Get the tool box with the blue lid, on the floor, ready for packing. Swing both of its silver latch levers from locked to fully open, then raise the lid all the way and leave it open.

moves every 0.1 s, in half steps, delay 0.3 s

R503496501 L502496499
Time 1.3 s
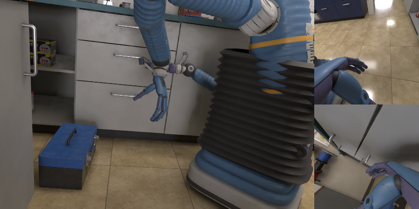C519 R505564627432483429427520565116t515473639i523611642m506611642r489611637e673611641 L498593507451587497434466567116t515527639i523389642m506389642r489389637e496474428

hold
L501498502501498502500
L499500503503496501500
R500498500 L498502504506494501500
L497504507510492501500
L497508509512488500500
L495510511513486501500
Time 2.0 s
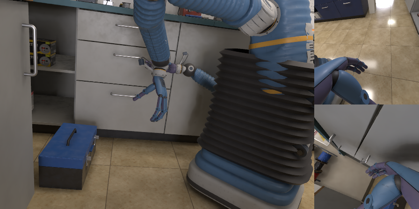C519 R505564627432483429427520565116t515473639i523611642m506611642r489611637e673611641 L498594507451587497433465565116t515527639i523389642m506389642r489389637e496475428

L493512512514484500500
L491516515517480501500
L489516517520478501500
L489518519522476500500
L485518522524474501500
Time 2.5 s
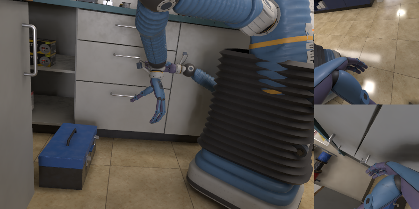C519 R505564627432483429427520565116t515473639i523611642m506611642r489611637e673611641 L496598511452587501426458552116t515527639i523389642m506389642r489389637e501481422

L483518525526472500500
L482520527529468500500
L477520527529466500500e538552475
L475518528532466501500e546558472
L472518530533464500500e549562473
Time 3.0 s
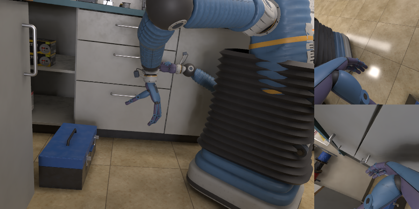C519 R505564627432484429427520565116t515473639i523611642m506611642r489611637e673611641 L492603517451587507416451523116t515527639i523389642m506389642r489389637e509491415

R503496501 L469518530533462500500
L465516530535460499500
L462514530537458497500e560580482
L459514529538458499500e559580488
L457512526538458499500e561580491
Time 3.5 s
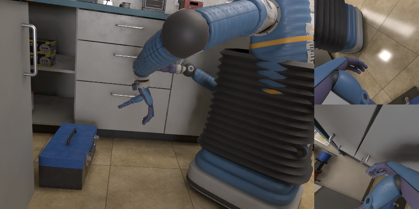C519 R505564627432484429427520565116t515473639i523611642m506611642r489611637e673611641 L484609525448584515415451480116t515527639i523389642m506389642r489388637e520506408

L456512524539456498500e564584496
L455510522541454497500e565584500
L453512519540454495500e567590506
L451512513540456495500e568590513
L450510511543456496500e567588518
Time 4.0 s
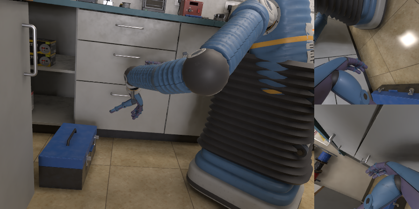C519 R505564627432483429427520565116t515473639i523611642m506611642r489611637e673611641 L473613533444580521431469434116t515527639i523389642m506389642r489388637e536527405

L452510507543454496500e568586523
L453514502540454495500e566586528
L454514499540456495500e565584534
L457516497542456494500e564582539
L461520492541456492500e563580545
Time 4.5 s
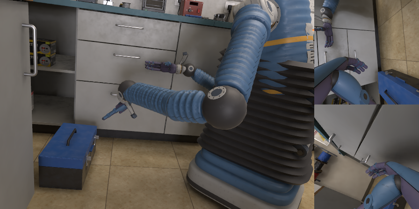C519 R505564627432484429427520565116t515473639i523611642m506611642r489611637e673611641 L459617536439575525465503407116t515527639i523389642m506389642r489388637e553549408

L465520490539458494500e561576549
L468522488537458495500e557572551
L472524487536460493500e555568555
L475526488534462494500e552564557
L481528486533462495500e549558556
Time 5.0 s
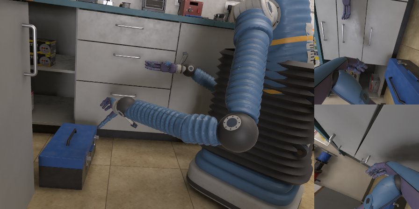C519 R505564627432483429427520565116t515473639i523611642m506611642r489611637e673611641 L448623535434570527504538408116t515527639i523389642m506389642r489388637e569570418

L486532485532464494500e547554557
L488530486530466495500
L491532487528468496500
L496534486527470494500e534538552
L498530489526472495500e542544563
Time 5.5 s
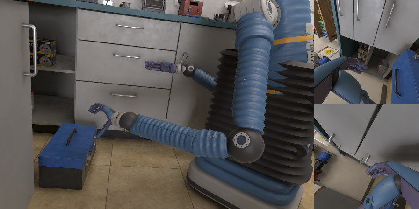C519 R505564627432484429427520565116t515473639i523611642m506611642r489611637e673611641 L442631531431567525536563431116t515527639i523389642m506389642r489388637e584586432

L503532493523472495500e542542563
L502528492519474497500e527530549
L504528492518478495500e525526546
L506524494517482496500e523522542
L505520497515484497500e520520537
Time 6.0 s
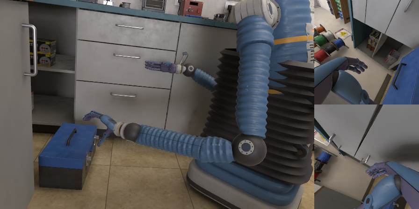C519 R505564627432483429427520565116t515473639i523611642m506611642r489611637e673611641 L441640528428566522554573459116t515527639i523389642m506389642r489388637e594596446

L508520497512484497500e516516532
L506516498508486497500e513514527
L504510499506490498500e511510524
L504508499506494498500e507508517
L503504501504496499500e503504512
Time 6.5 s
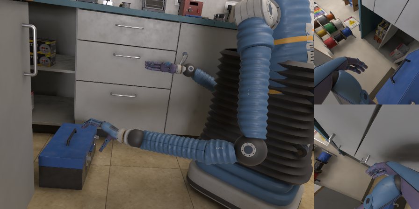C519 R505564627432484429427520565116t515473639i523611642m506611642r489611637e672612641 L442647527427566520562575478116t515527639i523389642m506389642r489388637e600601455

L503500501
hold
hold
hold
hold
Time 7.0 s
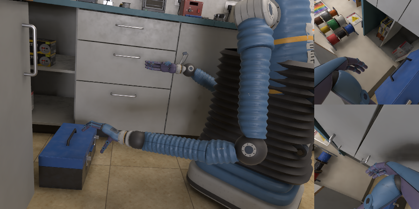C519 R505564627432483429427520565116t515473639i523611642m506611642r489611637e672611641 L442649527427566519564575484116t515527639i523389642m506389642r489388637e602603459

hold
hold
L500492500
hold
hold
L502494499
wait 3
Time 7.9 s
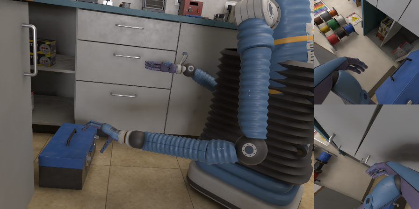C519 R505564627432483429427520565116t515473639i523611642m506611642r489611637e672611641 L442649527427566519564575484116t515527639i523389642m506389642r489388637e602603460

R499500498
R492508496503500498500
R484518494505502497500e487500502
R476526489508502495500e482500502
R470536484512502492500e477500501
R463544481513502491500e473500499
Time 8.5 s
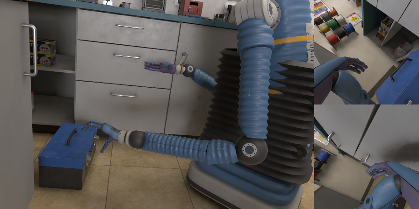C519 R503565626432485429427520566116t515473639i523611642m506611642r489611637e672611641 L443649526427566519564575484116t515527639i523389642m506389642r489388637e602603460

R458554480517504489500e468500499
R453560476518504488500e463498498
R451568473523504487500e457498497
R446572469526506488500e453498498
R445576467529506486500e450496497
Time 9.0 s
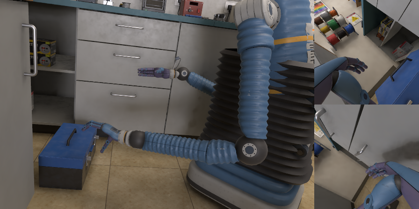C519 R494578622429499430431518570116t515473639i523611642m506611642r489612637e666611641 L443649526427566519564575484116t515527639i523389642m506389642r489388637e602603460

R445578467532506486500e447494496
R445578467534504487500e445492496
R445580467537504487500e442492495
R445576467541504490500e439490495
R447572468542504491500e437488496
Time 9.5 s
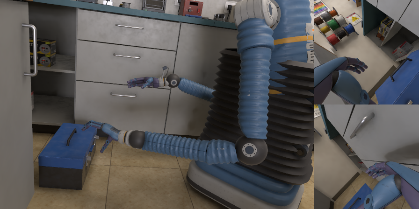C519 R479600614427525436435508576116t515473639i523611642m506611642r489612637e654610641 L442649526427566519564575484116t515527639i523389642m506389642r489388637e602603460

R451570470543504493500e438486497
R451562473546504496500e437484496
R452556474548502500500e437482496
R456548476549500501500e439480495
R460542479550498503500e441478494
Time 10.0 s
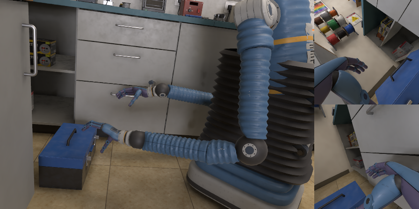C519 R464622607429552453438484577116t515473639i523611642m506611642r489612637e638608640 L443649526427566519564575484116t515527639i523389642m506389642r489388637e603603460

R460532479548498504500e442478495
R462526479548496507500e443478494
R466520481546496508500e448478494 L501496502
R468512480544494509500e451478494
R471510481541492511500e453478495
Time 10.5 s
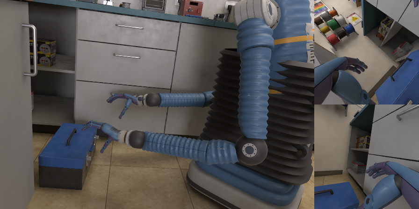C519 R452635602428566479438452562116t515473639i523611642m506611642r489612637e623602639 L443649526427566519564575484116t515527639i523389642m506389642r489388637e603603460

R472506483539492512500
R476502485537492512500
R480500484533492510500
R483498485529490507500
R484496487524492508500
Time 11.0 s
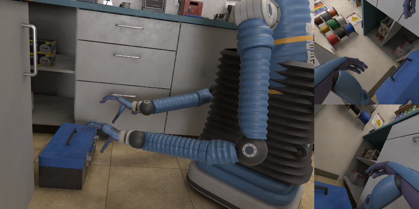C519 R444639599422563500441427534116t515473639i523611642m506611642r489612637e610597638 L442649527427566519564575484116t515527639i523389642m506389642r489388637e603603460

R489498491522492507500
R491496489516494506500e481490493
R493494493512496504500e487494492
R497496495507496503500e492496491
R500496500504498502500
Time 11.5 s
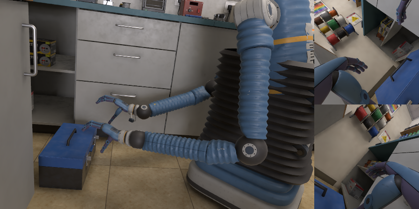C519 R439640596418556508445418511116t515473639i523611642m506611642r489612637e603593638 L443649527427566519564575484116t515527639i523389642m506389642r489388637e603603460

hold
hold
R500496500
hold
R502496499 L502496499
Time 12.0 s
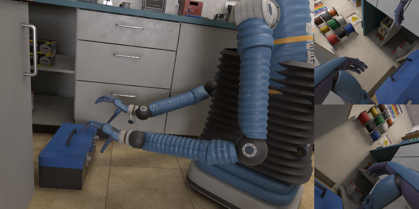C519 R438640595417554510446416506116t515473639i523611642m506611642r489612637e601592637 L443649527427566519564575484116t515527639i523389642m506389642r489388637e603603460

R504510499e501516494 L503508498e486500478
R505528497499500498500e506540491 L505526497e479510464
R507550496e509564489 L507546496499500498500e479526464
R505554497e508570490 L505552497e482536473
R504552499498500501500e506566494 L503550501e487540484
R501544502e502562496 L500542500500500500500e490542492
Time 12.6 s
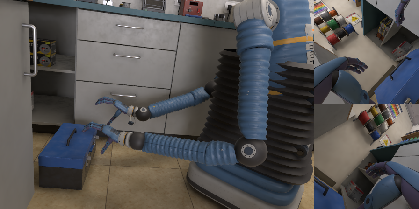C519 R439643595417555509445417506116t515473639i523611642m506611642r489612637e602595636 L443652526427566519564575483116t515527639i523389642m506389642r489388637e601603456

R501536502500500500500e502562499 L500536500e496544498
R500534500e503562498 L500536500e498546501
R498532501e503562498 L501534502e501548504
R498530501e503562498 L499532503e502550506
R497524502501500502500e503562498 L496526505501500502500e502552511
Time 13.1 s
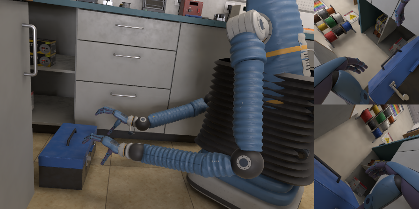C519 R440658594418556509445417507116t515473639i523611642m506611642r489612637e605613635 L444666525428567518565574483116t515527639i523389642m506389642r489388637e598614452

R494510506502500503500e504562499 L493514504e504554514
R493494504e502540499 L493498504502500503500e504538514
R496488505
L498488504
R503500498
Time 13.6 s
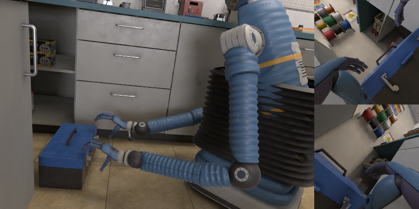C519 R439666595417555509445417506116t515473639i523611642m506611642r489612637e606630634 L443675526428567518565575483116t515527639i523389642m506389642r489388637e600627454

hold
hold
R481498493e467482505 L490514499
R460500486498498501500e438464512 L480530499498498501500
R447498485501496502500e421454511 L474538498
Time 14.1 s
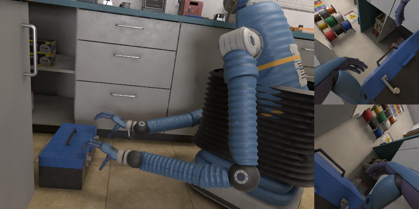C519 R438665595417555509445416506116t515473639i523611642m506611642r489612637e607632634 L443674527427566519564576484116t515527639i523389642m506389642r489388637e600629455

R452502486e425454506 L476538497499498498500
R457498490500498500500e433454503 L486536497
R466498496e445458503 L497534499
R481498503e463470505 L501530494
R491500511e478482510 L501528490498498497500i500506502m500506502
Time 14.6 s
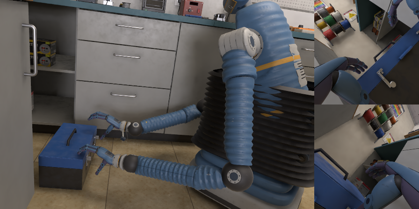C519 R428666592416554508446416505116t515473639i523611642m506611642r489612637e593624637 L438682526427566518564575484116t515527639i523389642m506389642r489388637e594630455

R497500524500504500500e486486519 Li500510503m500510503r500505501
R498498533500506500500e483484525 L498520494i499513504m499513503r499507502
R500498536500506500500e485484529 Li498516505m498516504r499509502
R498498537500506500500e492488520 Li498518505m498518504r499510503
R496510538502506499500t493502500e496494508 Li498519505m498519504r499511503
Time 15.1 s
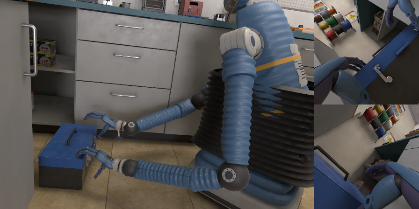C519 R423666594416554509446416505116t515473639i523611642m506611642r489612637e584616640 L437685526424563517561578485116t515527639i524379639m507379640r490382636e589628452

R498520540503506501500t492502501 Li497521505m498520504r498512503
R498526530t494502500 L500520493i497522505m498521504
R498526523503502501500 Li498523505m498522503r499512502
R498526518t497500500 L500522493500498488500i498523505m498523503r499512502
R499524510500502500500 Li498524505m498523503
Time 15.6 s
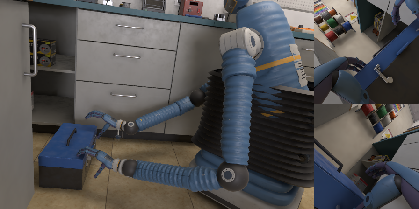C519 R423669604417555513446416510116t516473639i523611642m506611642r489612637e582614644 L437685526423562518560578484116t515527639i524382640m507382640r490385637e588628451

R499518506t500499500 L501524494i498524505m498524503r499511502
R502512503500502500500 L501520494i498525504r499511502
R520498508t501497499 L497500495i498525504m499524502
R537488509500502500500t501495498 L490476499i498525504m499524502
R542490494498500494500t501493497e532516541 L487458516501500490500
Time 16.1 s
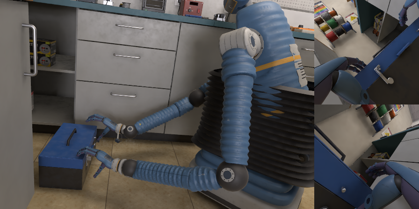C519 R423676607417554514447416510116t513476640i523611642m506611642r489612637e580613641 L437684526423561518559579484116t515527639i523385641m506385641r489388637e588627451

R537496473498496487500t501497499e516502532 L486446538500504493500i498516502m499514501r500498500
R525502462499494484500t501501500e506496513 L489442560502508496500i499506500m500505500r501492499
R504500499499500498500 L504506488501498502500i501488499m501487499r501492499e492492484
Li502481498m501482499r501495499e489480462
Li502484497m501485498
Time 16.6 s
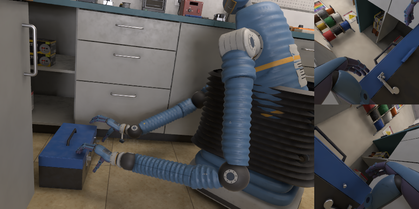C519 R429676606419557514444418511116t515471638i523611642m506611642r490612637e586617647 L434677529426565518562576483103t515527639i521409645m505408644r488397639e592632458

R501496504t500500501 L500490507i501492498
R501496504 L503496501m500497499
R502494499 Lm500499500
Re506508487
Re510514482 L502500499
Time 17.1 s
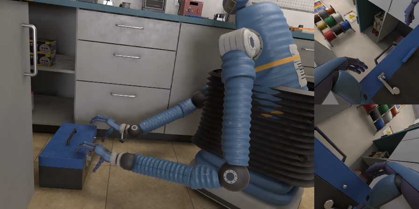C519 R430676606420558514443418511116t515473638i523611642m506611642r490612637e587617647 L435678528425564518562577484116t515527639i523390642m506390642r490389638e592631456

hold
R500498500 L502498499
hold
R502498499
hold
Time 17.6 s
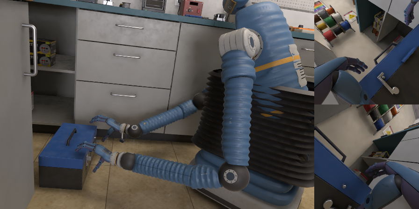C519 R430676606420558514443418511116t515473639i523611642m506611642r490612637e589619646 L435679528426564518562577484116t515527639i523389642m506389642r490389638e592631456

R500496500
hold
hold
L502496499
hold
hold
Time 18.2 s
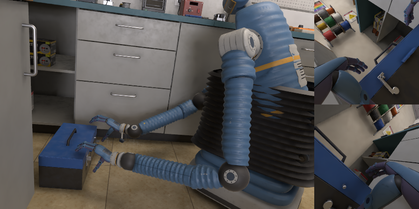C519 R429676606420558514443418511116t515473639i523611642m506611642r490612637e588619646 L435678528426564518562577484116t515527639i523389642m506389642r490389638e592631456

L500496500
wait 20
R502494499
R503488501
R505474504497502502500
R507456507494504502500e508500519
R512438507489506502500e511498531
R501498502500500500500
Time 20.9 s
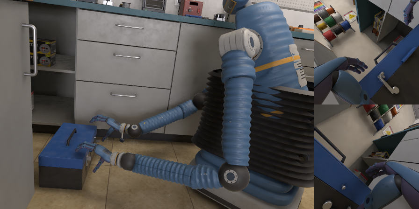C519 R430675606420558514443418511116t515473639i523611642m506611642r490612637e589619646 L435679528426564518562577484116t515527639i523389642m506389642r490389638e592631456

hold
R502496499 L500496500
hold
hold
hold
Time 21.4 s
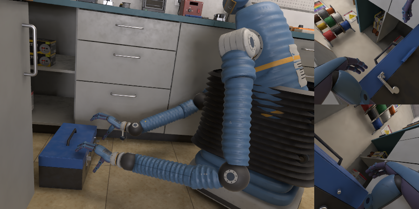C519 R430672606419558514444418514116t515473639i523611642m506611642r489612637e590619648 L435679528426564518562577484116t515527639i523389642m506389642r490389638e592631456

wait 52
Re502506489
Re514518474
Re523526459 L501494502
Re524526453 L501494502
R500496500e523524451
R501498502e521522452
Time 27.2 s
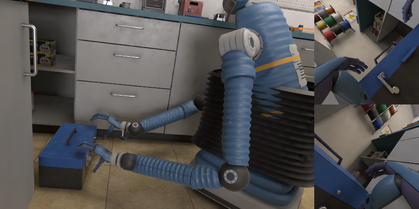C519 R430672606420558514444418513116t515473639i523611642m506611642r489612637e592621646 L435679528426564518562577484116t515527639i523389642m506389642r490389638e592631456

Re513516465
hold
hold
hold
hold
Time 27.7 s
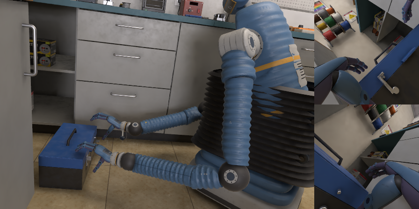C519 R430672606420558514444418513116t515473639i523611642m506611642r489612637e598628635 L435679528426564518562577484116t515527639i523389642m506389642r490389638e592631456

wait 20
R506472501501500502500e502498513 L502490503504498499500t500493502m500501500
R509446503e506496534 L506482506508498497500t500490502i500504500m500505500r500504500
R512420504502500503500e502488558 L508478509508496497500t500488502i500507500m500508500r500507500
R514408503502500503500e491478578 L508480509509496496500t500492503i500510500m500510500r500510500
R517402503502502503500e485468586 L510478512513494494500t500491501i500510500m500510500r500510500
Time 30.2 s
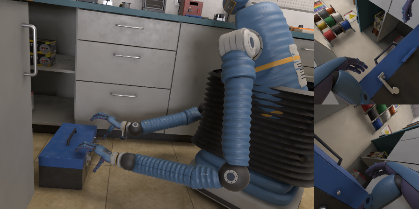C519 R430671606419557514444418513116t515473639i523611642m506611642r489612637e598628636 L435678528426564518562577485116t515525639i523389642m506389642r490389638e592631457

R518402505502502503500e490474569 L512474514516494495500t500490500i500510500m500510500r500510500
R499498506500502500500 L499498498498500501500t500489500i500510500m500510500r500510500e496500501
Lt499495500i500510500m500510500r500510500
Lt499496500i500510500m500510500r500510500
Li500510500m500510500r500510500
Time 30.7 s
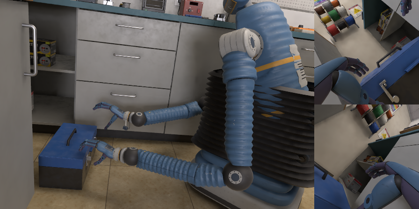C519 R433654606418556515446417513116t515473639i523611642m506611642r490612637e598625649 L438673531428566522566575496088t515507643i523404642m506405642r490403638e598634462

Li500505500m500505500r500505500
Lt501495499i500505500m500505500r500505500
R501498502 L500496500t500496500
R502502506503502501500 Lt500495501i500503500
R500512519512510500500e489494498 Lt500493502i500504500m500502500
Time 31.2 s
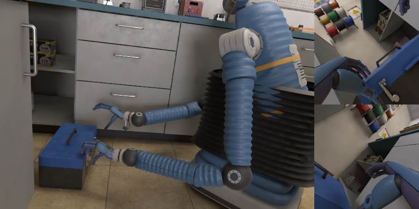C519 R433655606418556515446417513116t515473639i523611642m506611642r490612637e598625649 L437675530427565521565575492066t514501643i523420642m506420642r490419638e596633461

R501524538524520501500e479488497 Lt500499500i500501500m500501500
R503532555536528500500e472484494 Lt500500499
R507530572546534501500e468480492 Lt500501499m500499500
R512518576548538504500e466478491 Li500499500
R516510571544534505500e467480490 L502496499
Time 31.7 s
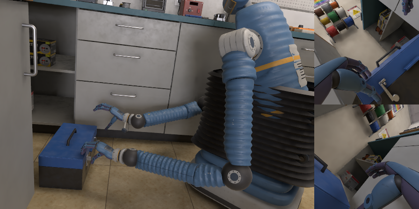C519 R433658610420554526446416510116t515473639i523611642m506611642r490612637e597624649 L437675530427565521565575492054t515493644i523425642m506424642r490422638e596633461

R502498503500502500500 L500496500
hold
R501500502500500500500
R502498499
R502496499
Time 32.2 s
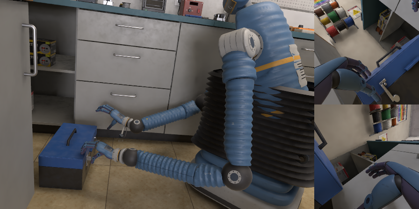C519 R435662620425547547447415501116t515473639i523611642m506611642r490612637e593622648 L436675530427565521565575492055t515493644i523423642m506423642r490422638e596633461

hold
R500496500e505508485
Re510512479
hold
hold
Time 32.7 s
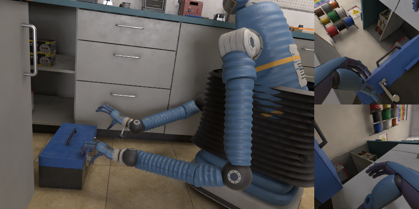C519 R435662621425547548447415501116t515473639i523611642m506611642r490612637e593622648 L436675530427565521565575492055t515493644i523423642m506423642r490422638e596633461

R502496499 L501494502
hold
hold
hold
Re508510480
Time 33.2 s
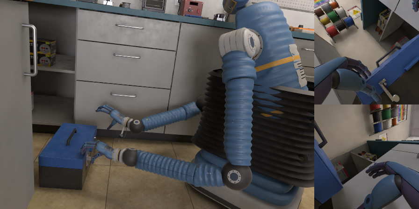C519 R435662621425547547447415501116t515473639i523611642m506611642r490612637e595623646 L436675530427565521565575492055t515493644i523423642m506423642r490422638e596633461

Re518520462
Re522524454
Re519520459
hold
hold
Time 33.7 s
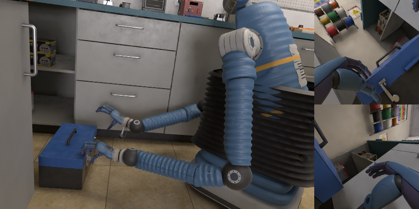C519 R435662621425547547447415501116t515473639i523611642m506611642r490612637e597625642 L436675530427565521565575492055t515493644i523423642m506423642r490422638e596633461

hold
hold
hold
hold
L508486509511496495500
L514476517522490490500
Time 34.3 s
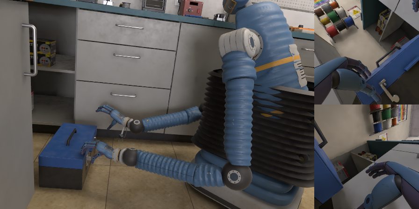C519 R435662621425547547447415501116t515473639i523611642m506611642r490612637e600628637 L436675530427565521565575492055t515493644i523423642m506423642r490422638e596633461

L511474524530486487500
L505478526529486486500
L500484526531486485500
L493490522529488486500
L480498513519490490500
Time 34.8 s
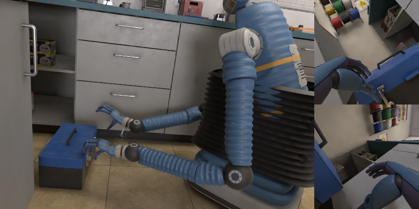C519 R435662621425547547447415501116t515473639i523611642m506611642r490612637e599628637 L439672534430567526571570509055t515493644i523423642m506423642r490422638e598634463

L468504502512494492500e458502501
L462508496507496493500e451500494
L461510495504496492500e452498496
L471516495502498492500e457496490
L484526494501500490500r499503500
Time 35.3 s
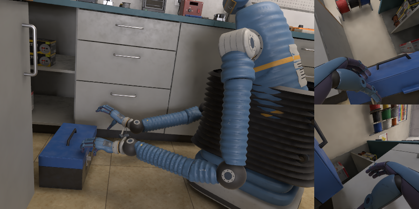C519 R435662621425547547447415501116t515473639i523611642m506611642r490612637e599628637 L434672538435569533576559527055t515493644i523423642m506423642r490422638e592635465

L493532493498502487500
L495538492494506487500m499502501r498507501
L496538491485512488500m498503502r497508502
L496534491479520490500m498504502r496509502
L496532491475524488500m497506503r496510502
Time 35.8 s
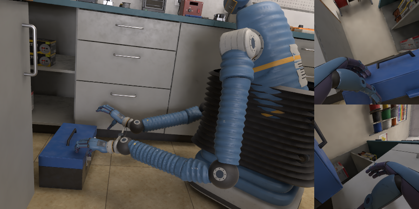C519 R435662621425547547447415501116t515473639i523611642m506611642r490612637e599628637 L429673537438572532579555527057t515493644i523423642m508420640r493417636e583633461

L499528491475524488500t498496501i500502500m498501502r496502501
L501528490475524488500t495493501i500504499m499502501r498501501e412428417
L501526490472526487500e406422418
L500524493472526487500r500501500e405420428
L501524494475522488500r500501500e412428443
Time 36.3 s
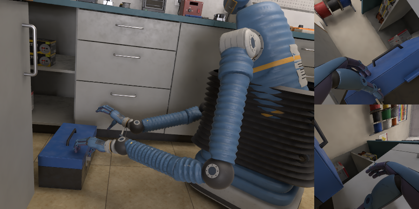C519 R435663620425547547447415501116t515473639i523611642m506611642r490612637e599628637 L429675535443578524581559500057t519491644i523422642m506416641r490416637e573624447

L501524497485514488500
R500496500
Lr500501500
R500494500
hold
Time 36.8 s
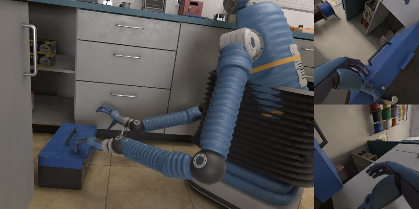C519 R435663620425547547447415501116t515473639i523611642m506611642r490612637e599628637 L430675533447583518579556477057t516488645i523417641m506415640r489418637e558610433

L498514504498500497500t499501501i499508501m500503502r500499500
L494496506502498511500t499512502i500499502m500496502r500492501
L493486504504496521500t500519500i500488501m500488502r500485500
L494486499507494524500t500521496i500483499m500486500r500485500e584574581
L502492492505494526500t500518494i500487499e585566585
R503496501 L508504487504494524500t500510496e577556581
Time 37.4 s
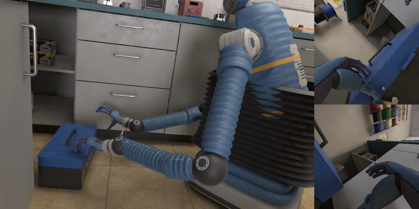C519 R435663620425547547447415501116t515473639i523611642m506611642r490612637e599628637 L429675534443580519577560478060t515493646i523419643m506415642r489416638e563614436

L512512485504494521500t499504497e560542566
L509512485505494518500t499504497m500499500e531520532
L506510484504496517500t499505495e504502502
L504508488503496512500t499503496
L503508491502496511500
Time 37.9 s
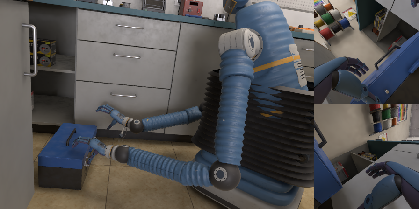C519 R435662621425547547447415501116t515473639i523611642m506611642r490612637e600628637 L428674532427565520564576486099t516516643i523401642m506402642r489401638e583630454

R502498499 L503508491503498508500t499501499
L504510492501500504500t499503500
L503510493498500504500t499504500
L502510499498498504500t499505500
L503512501497498502500t499505500
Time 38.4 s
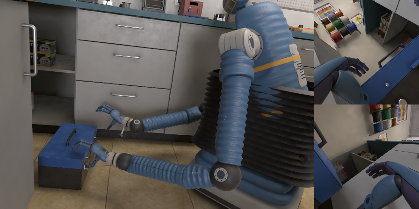C519 R435662621425547547447415501116t515473639i523611642m506611642r490612637e600628637 L428676529419556519555583491102t515518637i523401642m506401642r489401638e582629453

L504510499496500501500
L515496497496500498500
L528480496498500494500t499511497
L539470501497500492500e560510518
L537464505497500492500t500501500e561514527
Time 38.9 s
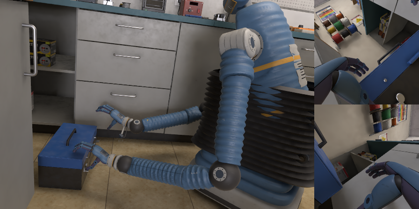C519 R435662621425547547447415501116t515473639i523611642m506611642r490612637e600628637 L429678528418555518554584489100t515516640i523401642m506401642r489401638e581628452

L525476505t501492503
Lt501491503
L501496502500500500500
hold
hold
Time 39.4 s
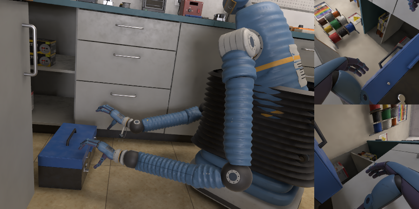C519 R435662621425547547447415501116t515473639i523611642m506611642r490612637e600628637 L437673528422560516559580488106t514522640i523401642m506401642r489401638e594631456

hold
L503496519501504502500t500496500i500504500m500504500r500503500
L506498539502508506500t500495503i500507500m500505500r500505500
L507500555503512508500t500496501i500505500m500505500
L509502561503512508500t500497500i500505500m500505500r500505500
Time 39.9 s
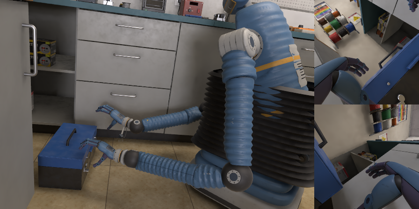C519 R435662620425547547447415501116t515473639i523611642m506611642r490612637e600628637 L437673529422560516559580488100t515516641i523401642m506401642r489401638e594631456

L507500562503512508500t500495498i500504500m500505500r500505500
L506502560502512506500t500496501i500502500m500501500
L502502558502512506500t500490503i499509500m500505500
L501504557502510506500t500503500i500501500m500501500
L498504552502508506500t500501498e467508519
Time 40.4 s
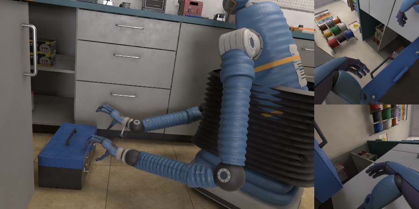C519 R435662621425547547447415501116t515473639i523611642m506611642r490612637e600628637 L439674544420554525552584484084t515509642i523410642m506410642r489409638e586629454

L495506551502506506500t500497499i500501500m500502500e470512527
L494506549502504506500t501481502i499510499m500506499
L495506547503504505500t500500498i500498500m500499500
L495504539502504503500t500506497
L495502529
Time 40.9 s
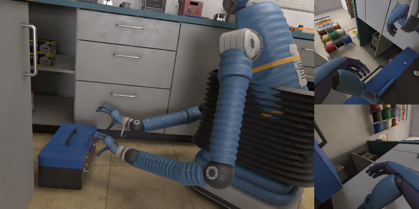C519 R435662621425547547447415501116t515473639i523611642m506611642r489612637e600628637 L438675558419549532546587482076t515505644i523414642m506413642r489410638e577631457

Lt500502499
L501496504501500502500
hold
hold
hold
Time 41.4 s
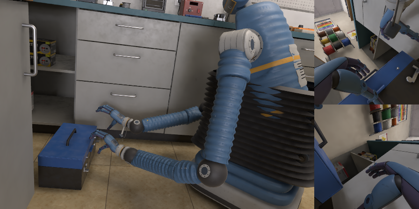C519 R435662620425547547447415501116t515473639i523611642m506611642r490612637e600628637 L437677566419547534544588482080t515506642i523411642m506411642r489410638e572633462

hold
hold
L500498500
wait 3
L483498497
L466502496501500504500
L456502495
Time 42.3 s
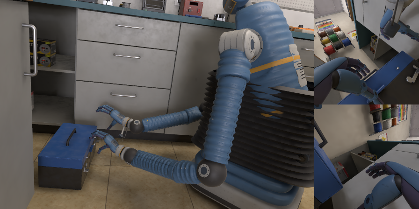C519 R435662621425547547447415501116t515473639i523611642m506611642r490612637e600628637 L437677566419547534543588482080t515506641i523411642m506411642r489410638e572633462

L459498496501502504500
L476486497504500502500
L492474498506500501500
L499464498507500500500e507502500
L495454496507500500500
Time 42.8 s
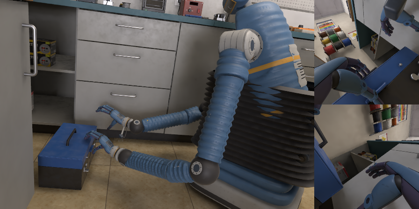C519 R435662620425547547447415501116t515473639i523611642m506611642r490612637e600628637 L429678565417544535541590482080t515506641i523411642m506411642r489410638e564632462

L492446496511498498500t499496501
L487432494513498498500
L480422494516496499500t499495501
L471416493518494498500e512512521
L464416493518492495500t499495501
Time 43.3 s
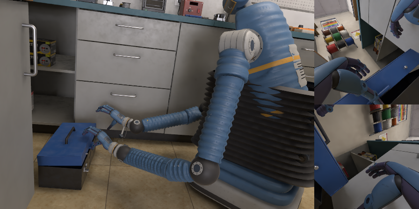C519 R435662621425547547447415501116t515473639i523611642m506611642r490612637e600628637 L428670565418543538542590489083t516509641i523411642m506411642r489410638e565631461

L457416493517492493500
L451422494516490492500
L446430495513490491500
L442448500511492491500
L438464505508492490500
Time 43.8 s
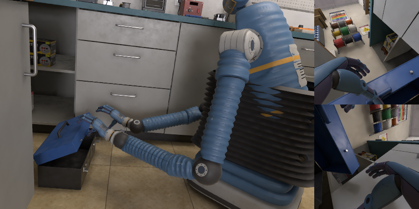C519 R435662621425547547447415501116t515473639i523611642m506611642r490612637e600628637 L420650563418541540546589504080t515506642i523411642m506411642r489410638e569635467

L436480509506494487500
L434488510505496482500t499500500e424486505
L434492510505496478500t500501500e402468471
L434494510502496474500t500501500e390454457
L435494507502498470500t500502500e382440448
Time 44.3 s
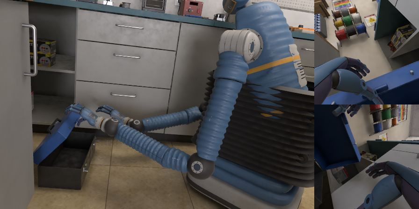C519 R435662620425547547447415501116t515473639i523611642m506611642r490612637e600628637 L405640563420546538555582516078t515504642i523411642m506411642r489410638e564640483

L436488504502500467500e376428443
L435484500502500463500t501501500
L433484496502500460500
L430482496502500460500
L432488495502500460500
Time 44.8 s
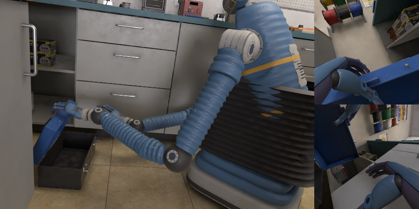C519 R435662621425547547447415501116t515473639i523611642m506611642r489612637e600628637 L388640566432563538572566519080t514506642i523411642m506411642r489410638e536627472

L433492494502500463500
L439496495501500466500i500501500
L449498495501500473500e435450521
L460498498502498477500e450464526
L467498498501498483500e463476527
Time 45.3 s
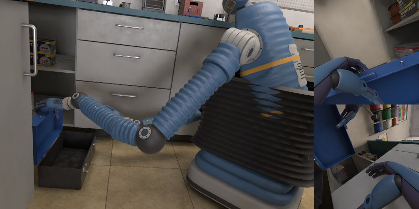C519 R435662620425547547447415501116t515473639i523611642m506611642r490612637e600628637 L371639565457582539590537521081t515506642i523410642m506411642r489410638e507606467

L474500500501498487500
L480498499501500490500
L486498500502500492500i500502500r500501499
hold
Li500500499
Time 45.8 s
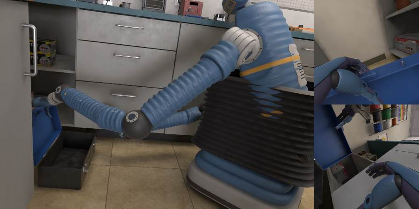C519 R435662620425547547447415501116t515473639i523611642m506611642r490612637e600628637 L361641564474588539596519522081t515507642i523410642m506410642r489410638e495596472

Li500499500r500500501
hold
hold
L500474500t500504500i500496500m500496500r500495500
L500452500t500506501i500492500m500492500r500492500
L500434500t500510500i500490500m500490500r500489500
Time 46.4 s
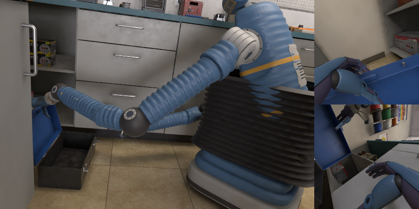C519 R435662621425547547447415501116t515473639i523611642m506611642r490612637e600628637 L359642564477589540596515522081t515507642i523411642m506411642r489411638e493595474

L504434499t500511499i500490500m500490500r500490500
L506432498498500501500t500512497i500490500m500490500r500490500e488478489
L511432498496502505500t500511497i500490500m500490500r500490499
L530442495493508514500i500493500m500493500
L551460490489512524500
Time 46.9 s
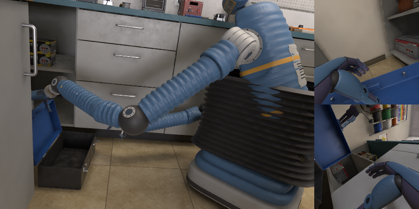C519 R435662621425547547447415501116t515473639i523611642m506611642r490612637e600628637 L359631564477589540596515522102t515516642i523400642m506399642r489399638e492592472

L562476488485514529500r500499500
L563482490487516530500
L564488489487516530500
L564490489487516530500e547506448
L564490489487516530500e547506452
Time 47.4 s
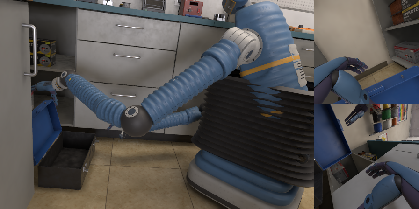C519 R435662620425547547447415501116t515473639i523611642m506611642r490612637e600628637 L367619562466587535594531514116t515527639i523389642m506389642r489389637e496589460

L563488487487516530500
L563492487487516530500
L562494488487516530500
L562492488487514530500e560528470
L561492486485514529500e562528474
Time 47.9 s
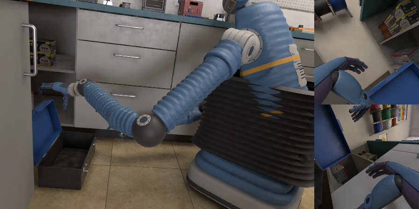C519 R435662621425547547447415501116t515473639i523611642m506611642r490612637e600628637 L383616558447579531582557495116t515527639i523389642m506389642r489388637e508590445

L550492489488512525500e557530484
L537492490492510520500e548528493
L520496494
hold
hold
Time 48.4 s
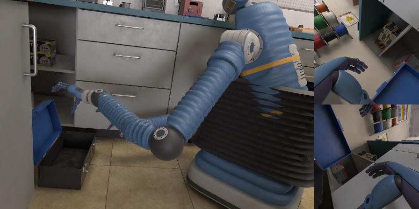C519 R435662621425547547447415501116t515473639i523611642m506611642r490612637e600628637 L397614555432567530563574478116t515527639i523389642m506389642r489388637e523595437

hold
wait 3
L502494503
hold
hold
hold
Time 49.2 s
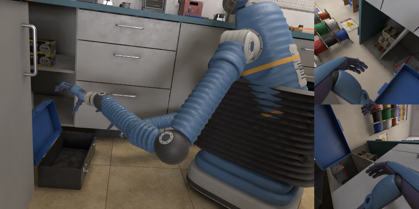C519 R435662620425547547447415501116t515473639i523611642m506611642r490612637e600628637 L399614554430564530559576475116t515527639i523389642m506389642r489388637e527597436

hold
hold
hold
hold
hold
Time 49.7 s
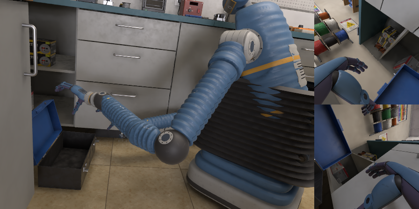C519 R435662621425547547447415501116t515473639i523611642m506611642r490612637e600628637 L399614555430564530559576475116t515527639i523389642m506389642r489388637e527597436

hold
hold
hold
hold
hold
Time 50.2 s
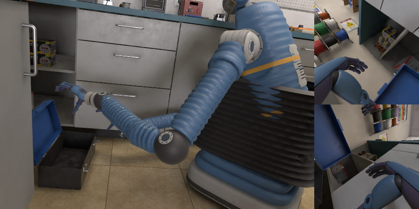C519 R435662621425547547447415501116t515473639i523611642m506611642r490612637e600628637 L399614555430564530559576475116t515527639i523389642m506389642r489388637e527597436

done
